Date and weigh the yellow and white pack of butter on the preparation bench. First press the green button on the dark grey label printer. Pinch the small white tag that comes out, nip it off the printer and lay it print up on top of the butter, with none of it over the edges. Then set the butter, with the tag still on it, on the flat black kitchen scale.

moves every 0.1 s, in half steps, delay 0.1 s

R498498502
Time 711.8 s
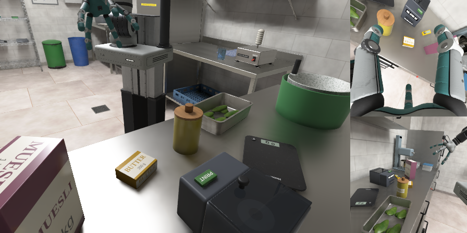C529 R449521423539575446410520461158t500410647i585472647m553573647r447573647l415472647e434437551

Ri502499499l498499499
Ri510497495l490497495
Ri519494489l481494489
Ri518494489l482494489
Ri516495489l484495489
Ri512496491l488496491
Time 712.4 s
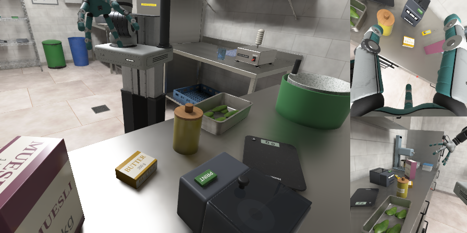C529 R449521423539575446410520461158t500410647i603466637m553573647r447573647l397466637e434437551

hold
hold
R498500500
R506502492498496502500t500504500m498497500r502497500
R515504481494492506500t500507500m496494500r504494500
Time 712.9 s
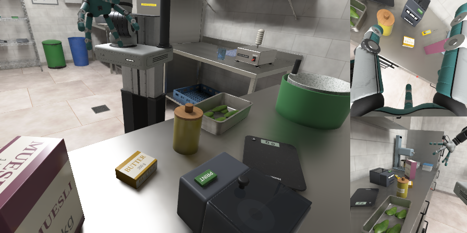C529 R449522423539575446410520461158t500410647i613463629m553573647r447573647l387463629e434437551

R528510464491486511500t500510500m494492500r506492500
R539514452487480515500t500510500m494492500r506492500
R548516439485474517500t500509500m494492500r506492500
R552516435483472517500t500507500m494491500r506491500
R554518435483474517500t500505500m494491500r506491500
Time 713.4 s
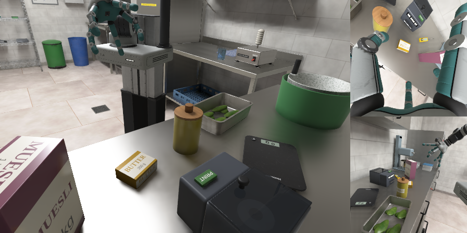C529 R461526408540574446418502442131t500426647i613463629m543559647r457559647l387463629e432436535

R554516435483474519500t500505500m494491500r506491500
R554516435481472519500t500506500m493491500r506491500
R554516435481472519500t500507500m493491500r507491500
R554518435483472519500t500508500m493491500r507491500
R554516435483474517500t500508500m493491500r507491500
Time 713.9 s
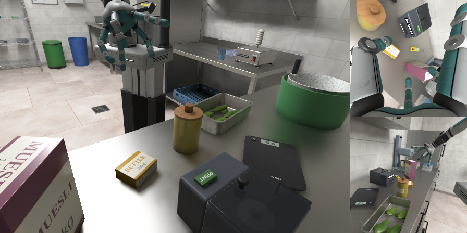C529 R476531390540573445438478425103t500436647i613463629m533546647r467546647l387463629e436438514

R554516437483474517500t500508500m497496500r503496500
R552516437481472519500t500508500m497496500r503496500
R554516435481472519500t500509500
R554516435483474517500t500505500
R554516435483474517500t500505500
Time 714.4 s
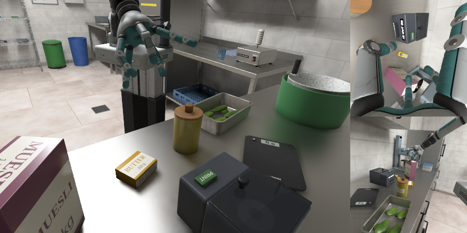C529 R490536373542572444461459418085t500447647i613463629m529540647r471540647l387463629e441444499

R554516437481472519500t500503499m498497499r502497499
R554518437481472519500t500509498i498501502m495493498r505493498l502501502
R552520439483474519500t500501500i500501500m500499500r501499500l500501500
R552522439483474517500t500500501i500500499m501502500r499502500l500500499
R550524439483472517500i501499499l499499499
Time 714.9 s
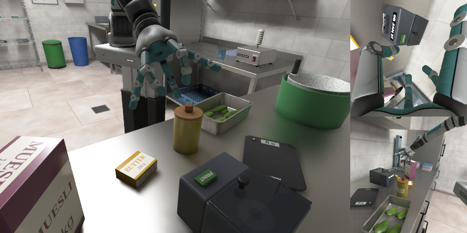C529 R506542353543571444494440420076t500453647i612464630m527537646r473537646l388464630e450458478

R551528441483472519500t500499500i501499499l499499499
R551530441481474519500m501501500
R551532443481474517500
R547536445483474517500
R543540447483474517500i502500498l498500498
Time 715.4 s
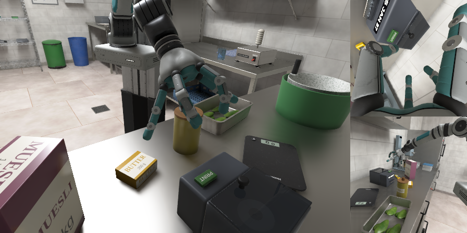C529 R520552337545570445525431432080t500452647i611464631m528539646r472539646l389464631e458478464

R541540451483476517500
R532534464487480515500
R523526475489484511500i503499497l497499497
R513516485492490504500
R506508494496496502500
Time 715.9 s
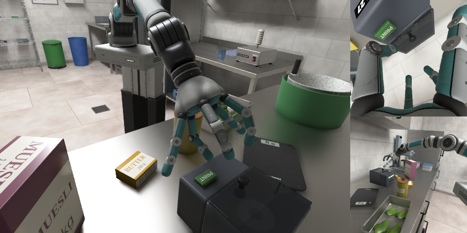C529 R528561327546570445544428446080t500452647i611464631m528539646r472539646l389464631e463499455

R502500500i502499498l498499498
R500500504498500500500
hold
hold
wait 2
R498494506
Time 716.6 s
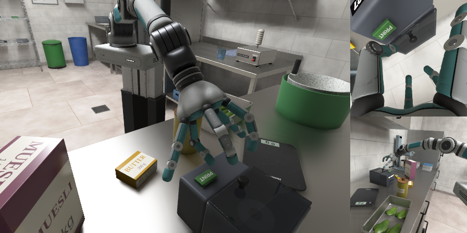C529 R529562326546569445545428447080t500452647i613463629m528539646r472539646l387463629e463501455

R496492508
hold
hold
hold
hold
R496508506
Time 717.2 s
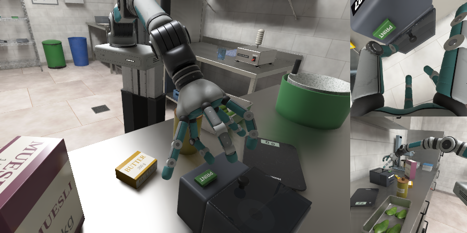C529 R528561326546569445545428447080t500452647i613463629m528539646r472539646l387463629e463499455

R496520508
R494530506500502500500
R494532506
R494530506
R496524506
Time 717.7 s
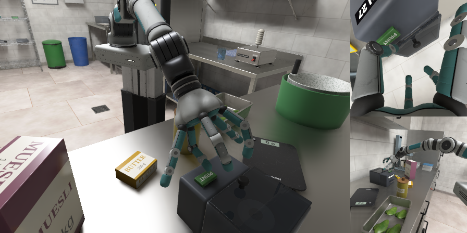C529 R528568327546569445544428446080t500452647i613463629m528539646r472539646l387463629e463501455

R496520504
R498518504
R498516504
R500512504
R500498504
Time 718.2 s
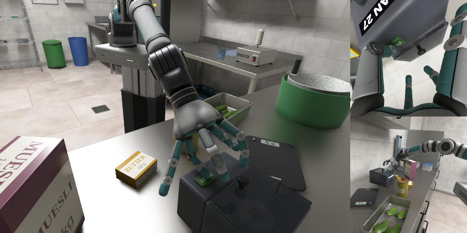C529 R527573327546569444544428446078t500455646i613463629m528539646r472539646l387463629e463503454

R498482506t500499501m499499500r501499500
R493466514502498498500t500503501m497496500r503496500
R487460525504496498500t500507500m495493500r505493500
R476466540504492496500t500510500m494491500r506491500
R469484550504488496500t500511500m493491500r506491500
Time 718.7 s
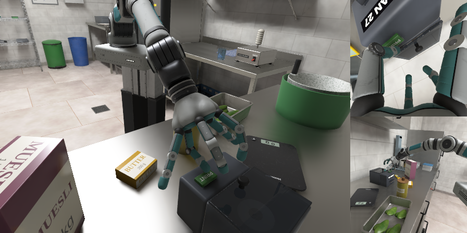C529 R526568329547570446544429446070t500458646i613463629m526536646r474536646l387463629e462497456

R465496554502490494500t500511500m493491500r507491500
R469500556502492494500t500511500m493491500r507491500
R469500556502492494500t500511500m493491500r507491500
R469500556500494494500t500504500m494491500r506491500
R469504554498496496500t500504500m497496500r503496500
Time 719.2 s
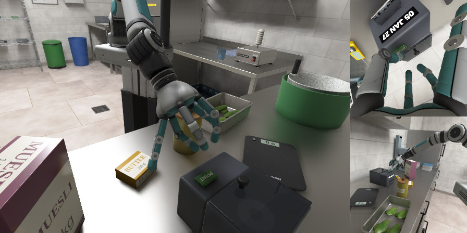C529 R518566343555568452545427448037t500475646i613463629m516523647r484523647l387463629e455480461

R469506552496496498500t500501500m499498500r501498500
R473512548496498498500t500508497i498501501m497495497r503495497l502500501
R476520541494500498500t500501500i499500500m499499500r501499500l501500500
R482530531494500500500t500503498m498497498r502497498
R487538525492500502500t500509495i499500500m494492496r506492496l500501500
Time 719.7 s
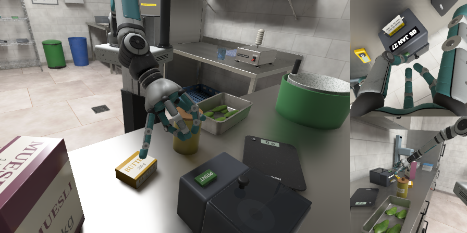C529 R511570355558565450544424452022t500482645i610464632m512516645r488516645l390464632e451470467

R493540516492500502500t500499500i504499496m500501500r500501500l496499496
R495538512494500502500t500503499i503499497m498497499r502497499l497499497
R496526506496500502500t500507496i501500499m496494496r504494496l500499500
R498516506t500511494i497501502m494491495r506492495l503501503
R500506504t500493504i503499498m503505503r497505503l496499497
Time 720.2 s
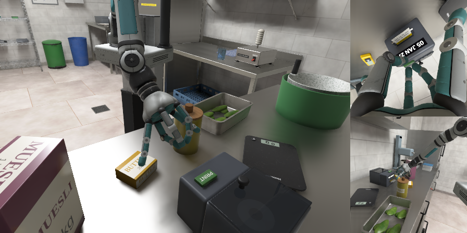C529 R509580358556563447545422456012t500487642i607465634m508511643r492512643l393465634e452472466

Rm505508505
Ri507498494l495498495
Rl496499496
R498498504r499501501
R498510502498498500500i504499497
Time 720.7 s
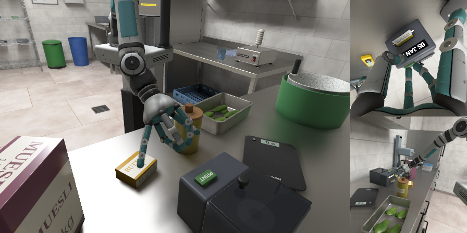C529 R509581358556563446545422456023t500481646i607465634m511515646r489516646l389464631e452473465

R498524502498494498500
R500540500500492498500i504499496
R498552498500490498500i503499497
R498558498496490496500
R498558498496490496500
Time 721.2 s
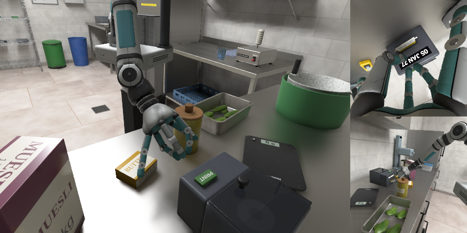C529 R509589358560562449547422459024t500480646i611464631m512516646r488516647l387464629e452479461

R502552498496490496500
R506542496496492496500
R513526491
R519512489
R519502491
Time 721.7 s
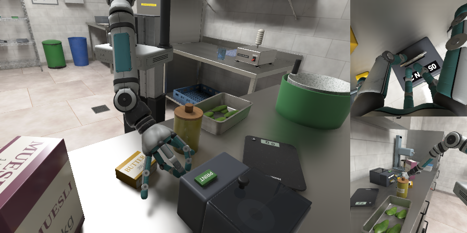C529 R511602355565559452547419465024t500480646i612464630m512516646r488516647l387464629e452492455

R514500493
hold
hold
hold
Rt500503500m498498500r502497500
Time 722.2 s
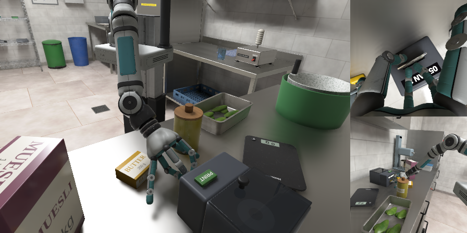C529 R514603353565559452547419465024t500480646i612464630m512516646r488516647l387464629e454494454

Rt500504500m497497500r503496500
Rt500504500m497496500r503496500
Rt500505500m497496500r503495500
Rt500504500m497496500r503495500
Rt500505500m497496500r503495500
Rt500505500m497496500r504495499
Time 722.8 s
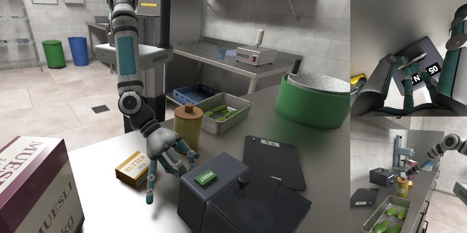C529 R514603353565559452547419465010t500487646i612464630m508511647r492510647l387464629e454494454

Rt500505500m497495500r501499499
Rt500500499m496495501
Rt500503498m498497497r504495497l501500501
Rt500508495i496501503m495493494r507492495l504501504
Rt500514492i494502505m493490491r509489493l506502505
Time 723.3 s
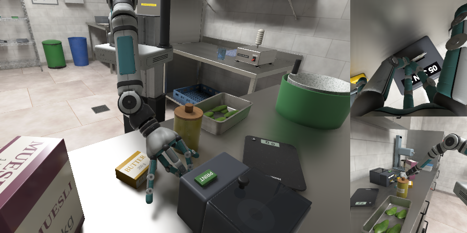C529 R514603353565558452547419465006t500489647i612464630m506509649r493509647l387464629e454494454

R498496506t500514492i494502505m492490492l506502505
R494490508i494502505r509489492l506502505
R489482513i494502505l506502505
R485478513i494502504l506502505
R483470515t500510493i494502504l506502504
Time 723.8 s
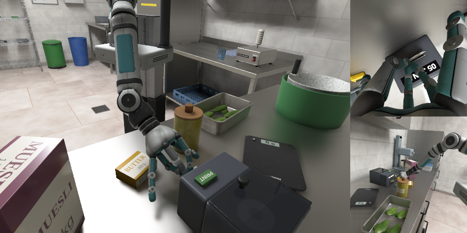C529 R512600354565558452547419465001t500493645i603467637m506507647r494506646l396466637e453491455

R481460517i493502504r508491493l506502504
R481456517i493502504l505502503
R483460515t500508495i493502504l506502503
R487470513i493502504
R491480511l505501502
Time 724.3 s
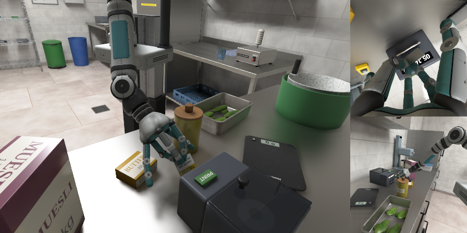C529 R508592357565559452547419465000t500494644i594469642m506507646r494506646l404469642e450483458

R494488506l505501502
R496492504
hold
hold
hold
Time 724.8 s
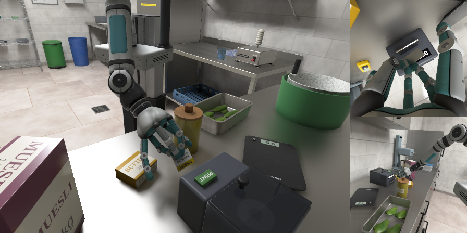C529 R507589359565559452547419465000t500494644i590471645m506507646r494506646l411471645e449480460

hold
Rr508490492
R500498502
hold
Rt500507496
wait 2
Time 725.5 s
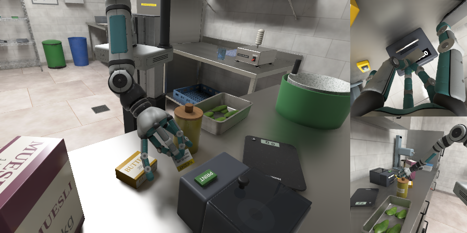C529 R507589358565559452547419465000t500494644i590471645m506506646r494506646l411471645e449480460

R490490505502498502500
R476480507504494502500
R457470513506490504500
R439468516508488506500
R421470519512486507500
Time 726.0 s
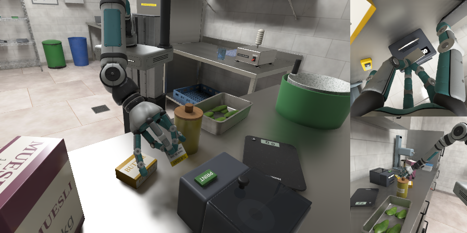C529 R499584360566562459552422465000t500494644i590471645m506506646r494506646l411471645e444476461

R409478524515482509500
R409492522515482509500
R419506519513482509500
R443518513510486507500
R465524510508490506500
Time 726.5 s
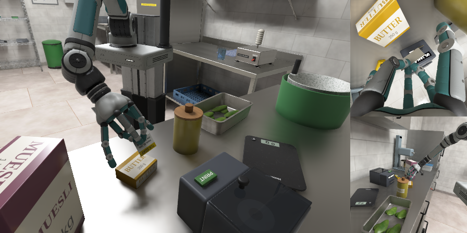C529 R478583365566571475562430465000t500494644i590471645m506506646r494506646l411471645e435475461

R484522507506494504500r509490492
R494514504502496502500
hold
R498500504
R498498504500500500500
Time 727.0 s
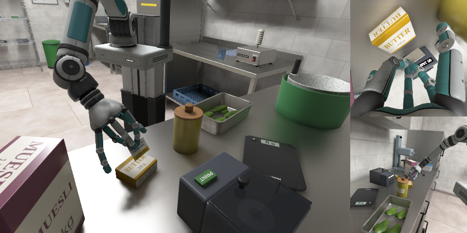C529 R475588366565573481565433465000t500494645i590471645m506506646r494506646l411471645e433479459

hold
R500498502
R500510502
R498522502
R498530502
R496532502
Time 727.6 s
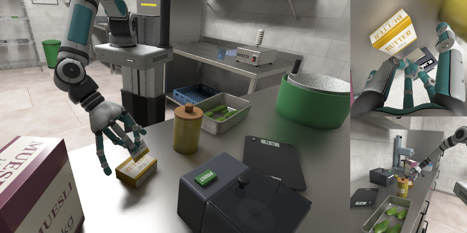C529 R475592366565573481565433465000t500494645i590471645m506506646r494506646l411471645e433482457

R498530504
R498522504
R498514504t500506496r509489491
R498510502t500505497m494494495r507492493
R500504502500500502500t500502499m498498498r503497498
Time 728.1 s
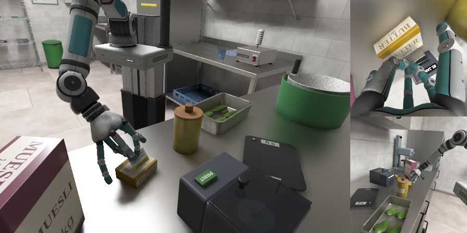C529 R475599366565573481565433465000t500494644i590471645m506506646r494505646l411471645e433486455

Rt500499500m500501500r500501500
R502496504500500502500m500501500r500501500
R500496504500500502500m500501500r499501500
R496490504500500502500t500499500m500501500
R492482506t500497500m502502500r499502500
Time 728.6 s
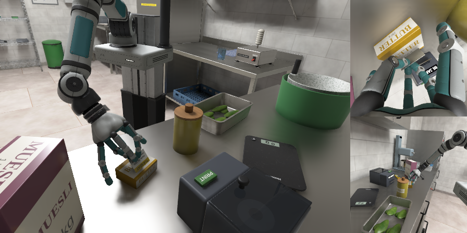C529 R475599366564574481566434465003t500492645i590471645m507508647r493507647l411471645e433485455

R490476507t500492501i508498496m503505500r497506500l492498496
R491476509t500497501i513496492m500501500r500502500l487496493
R496482508504500504500t500495501i513496492m501503500r498504500l487496492
R502490506507498510500t500494501i513496491m503505500r497505500l487496491
R506494504509498515500t500490501i511496491m505508500r495508500l489497492
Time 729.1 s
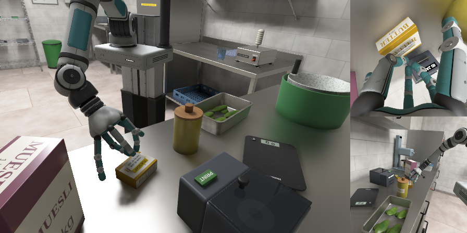C529 R473594367563576482567435464012t500487646i600468639m509511647r491511647l400467639e433482457

R508492504509498519500t500489500i509497493m506510500r494509500
R508490506509498521500t500488500m507510500r493510500l494498495
R508492506509500521500t500488500i503499497m507510500r493510500
R508494506507500524500t500488500m507510500r493510500
R508494506505502524500t500489500m507510500r493510500
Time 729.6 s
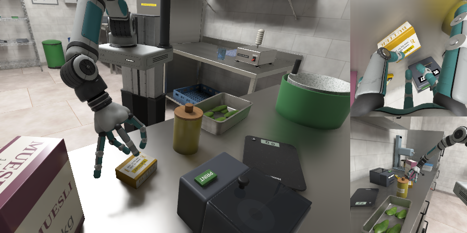C529 R475594368549586490578451460042t500470646i612464630m517523646r483523646l388464630e438481458

R508494506505502524500t500489500m507510500r493510500
R508496506503502524500t500489500m507510500r493510500
R508500506503504524500t500489500m507510500r493510500
R506500506501504522500t500489500m507510500r493510500
R506502506501504522500t500489500m507510500r493510500
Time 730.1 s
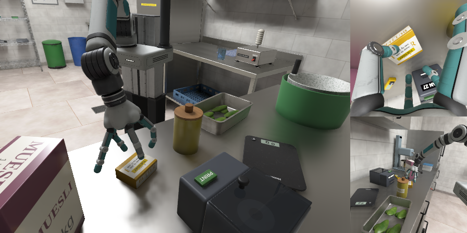C529 R477593368529596493585471456078t500452646i613464629m527538646r473538646l387463629e444480459

R506502506499504524500t500489500m507510500r493510500
R506504506497504524500t500492500r494507500
R506504506495506522500m503504500
R506504506495506522500
R506504506495506522500m501501500
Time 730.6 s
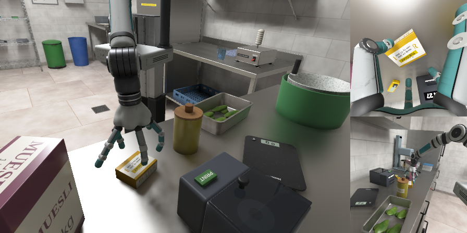C529 R478595369506599491587491452108t500438646i613464629m536550646r464550646l387463629e453481460

R506506506493506522500
R506506506493504522500
R504504508491504521500
R504504506491504519500
R502502506493502514500
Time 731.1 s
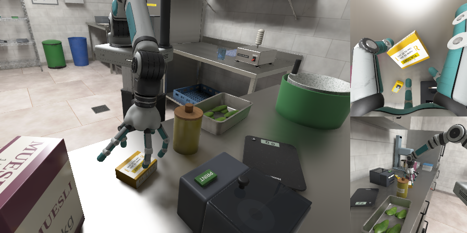C529 R479597369487598486586504449109t500438647i613464629m536550646r463550646l387463629e458482461

R502500504495502510500
R500498504
hold
hold
hold
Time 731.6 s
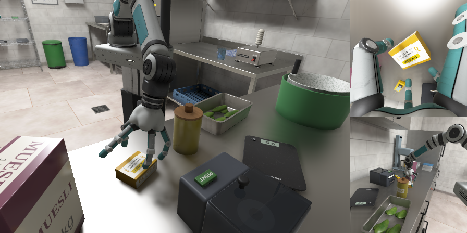C529 R480598370479596482584508447109t500438647i613464629m536550646r463550646l387463629e461483462

R500510502
R500524502
R498532504
R498532504
R498530502
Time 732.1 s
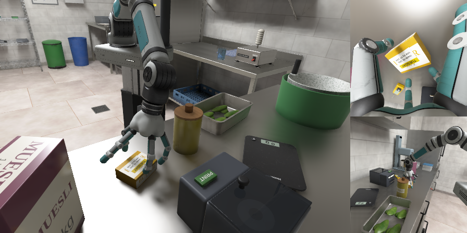C529 R480603370479596482584508447109t500438647i613464629m536550646r463550646l387463629e461486460

R498528502
R498522504
R500514504
R500508504
hold
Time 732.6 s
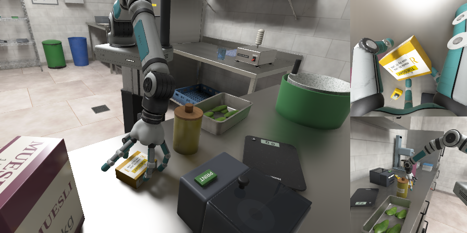C529 R480610370479596482584508447109t500438647i613464629m536550646r463550646l387463629e462490459

hold
Rt500502500m499498500r502499500
Rt500505500m497496500r503496500
Rm497496500r503496500
Rt500505500m497496500r503496500
Rt500505500m497496500r503496500
Rt500505500m497496500r503496500
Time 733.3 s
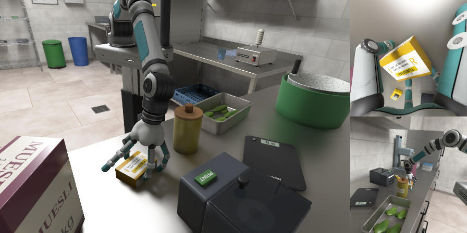C529 R480610370479596482584508447098t500443647i613464629m533546646r467546646l387463629e462490459

Rt500505500m497496500r503496500
Rt500505500m497496500r503496500
Rt500499500m497496500r503496500
Rt500501500m500499500r500499500
Rt500507499i498501502m497496500r503496500l502500502
Rt500513498i496501504m495493499r505493499l505501504
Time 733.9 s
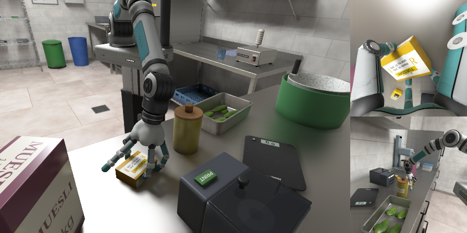C529 R480610369479596482584508447089t500446647i613464629m530542647r469542647l387463629e462490459

R498494502t500516497i494502505m493490498r507490498l506502505
R500488502i494502505l506502505
R500478502t500515497i494502505m493488498r507488498l506502505
R500464504i494502505l506502505
R498456504i494502504l506502504
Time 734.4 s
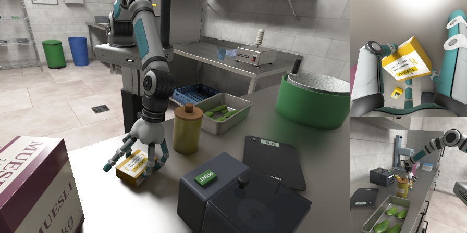C529 R480607369479596482584508447085t500450647i605466636m529541647r471541647l395466636e462489459

R498454504i494502504m493489497l506502504
R498458502i493502504l506502504
R500468502i493502504l506502504
R500478504i493502504
R500488504i493502504
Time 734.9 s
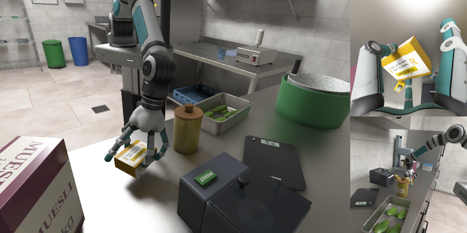C529 R480598370479596482584508447084t500450647i594469642m529540646r471541647l405469643e461483462

hold
R498496502
hold
hold
hold
R506482506500496500500
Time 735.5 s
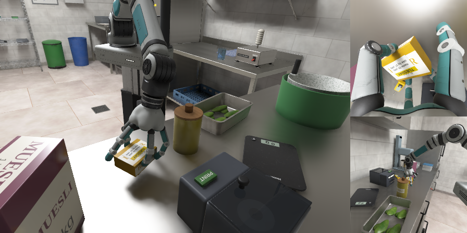C529 R480598369479596482584508447084t500450647i589471645m529540646r471541647l406469643e461483462

R512468507500492500500
R523448511500484500500
R529434514500478500500
R537416514498472500500
R543410515500470500500
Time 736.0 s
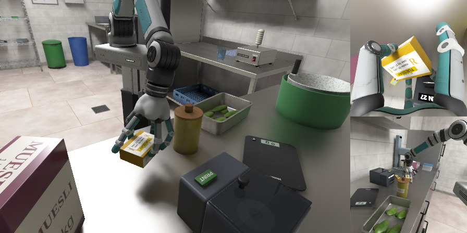C529 R485586371482596480591508459084t500450647i589471645m529540646r471541647l406469643e461474467

R551410519500468500500
R557414519500466500500
R563420522500464500500
R570426524500464500500
R578436525500464500500
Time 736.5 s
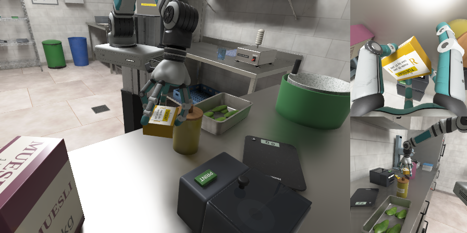C529 R499566375489596475599508486084t500450647i589471645m529540646r471541647l406469643e463467475

R582446527500464500500
R588458529500464500500r506488497
R592468528500464500500
R596480528500466500500
R596490530500468500500
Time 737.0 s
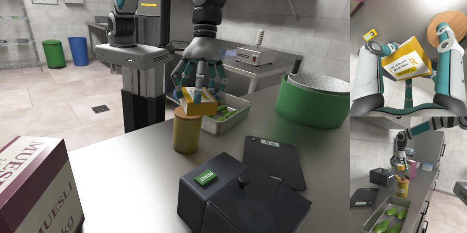C529 R522553381497596473598509520084t500450647i589471645m529540646r471540647l406469643e469465480

R594500530500466498500
R594508530498466498500
R592520530498466498500
R590530529500464500500
R584542525500464500500
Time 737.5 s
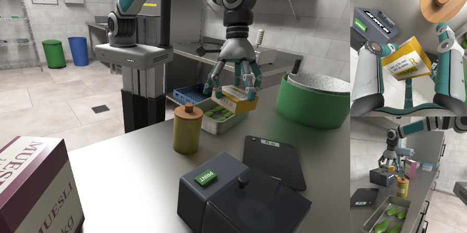C529 R551556389506596474585509552084t500450647i589471645m529540646r471540647l406469643e481474480

R580552523500464498500
R572562524500464498500
R563568522500464498500
R557576521500464498500
R551580517498466498500
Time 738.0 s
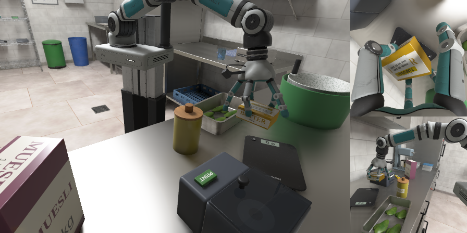C529 R572573395515596478563508578084t500450647i589471645m529540646r471540647l406469643e491490478

R545582515498470498500
R539578514500472500500
R529564510500476500500
R521548509500482498500
R512528507500488498500
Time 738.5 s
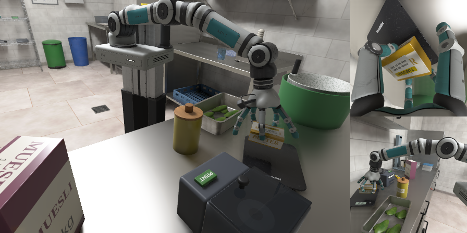C529 R583594398520596482540509591084t500450647i589471645m529540646r471540647l406469643e497509476

R504516506
R500504504498498498500
hold
hold
Rm495489498r506488497
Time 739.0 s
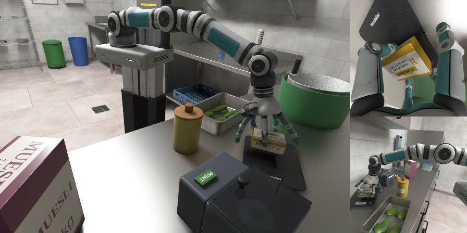C529 R585597398521596483536509593084t500450647i589471645m529540646r471540647l406469643e497512476

hold
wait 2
R494496504
hold
hold
R496496502
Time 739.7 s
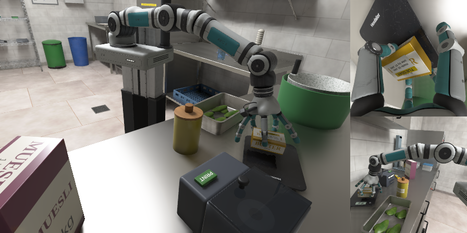C529 R585597398521596483537509593084t500450647i589471645m529540646r471540647l406469643e497511476

hold
R494502500
R492512498
R490520497
R492522496
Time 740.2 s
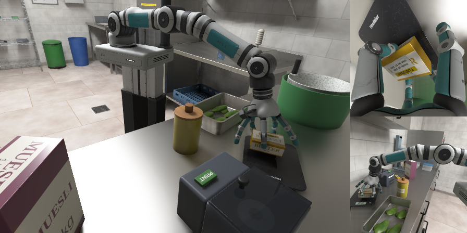C529 R584600397521596483536509593084t500450647i589471645m529540646r471540647l406469643e497513475

R494518498
R496514500
R496508502t500507499m497495499r503494499
Rt500501500m500500501r500500501
Rt500499500m500501500r500501500
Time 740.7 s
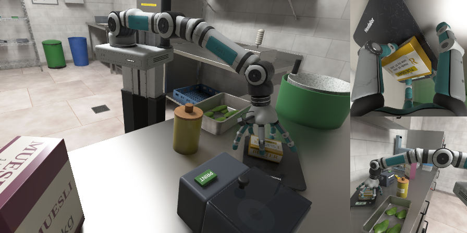C529 R583605396521596483537509593086t500448647i589471645m530541647r471541647l406469643e497518475

Rm501500500r499500500
Rt500500499m501500499r499500499
Rt500499500
Rt500496500i502500499m503504500r496504500l499500499
Rt500493500i512496493m504506500r495506500l490497493
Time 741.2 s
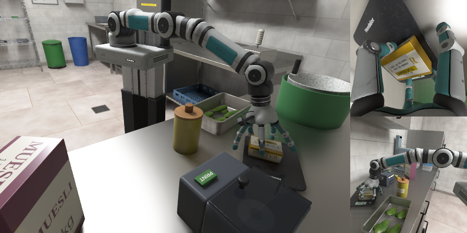C529 R583604396521596483537509593090t500446647i589471645m531542646r470543647l406469643e497517475

Rt500495500i513496492m503505500r496505500l486496490
Rt500498500i513496492r498502500l487496491
R496492504t500499500i512496491m502502500r499502500l490497492
R496480504t500496500i510497492m503504500r497504500l494498494
R496466504t500492500i508497494m505507500r495507500
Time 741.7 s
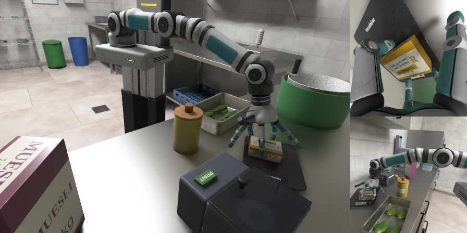C529 R584603396521596483537509593103t500440647i606465635m535548647r465548647l391465632e497517475

R496454504l496499496
R492448508m503504500l496499496
R487446515l494498494
R479446523i501500499l496499496
R468448532
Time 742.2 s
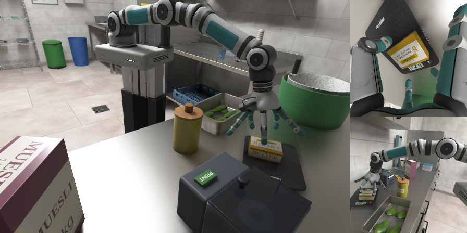C529 R582591398522596482537509593118t500433647i612464630m539554647r461554647l391465633e496506476

R466454534l496499496
R470464530l496498496
R479474523
R487482517
R491490511l496499496
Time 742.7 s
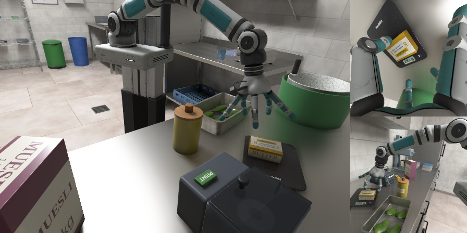C529 R575582405522596482537509593118t500433647i611464631m539554647r461554647l390464632e491486481

R494494504
hold
hold
hold
hold
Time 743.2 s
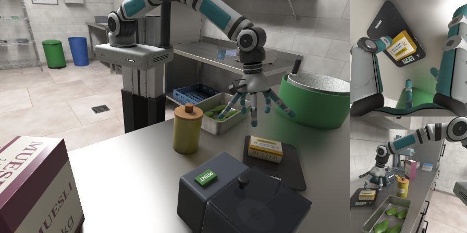C529 R575581406521596483537509593118t500433647i611464631m539554647r461554647l390464632e490484481

hold
hold
hold
hold
hold
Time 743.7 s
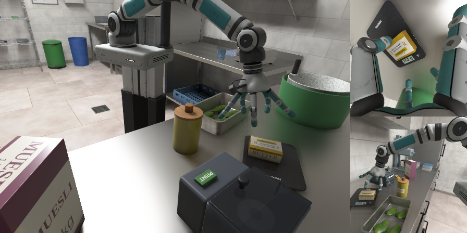C529 R575581406521596483537509593118t500433647i611464631m539554647r461554647l390464632e490484481

done
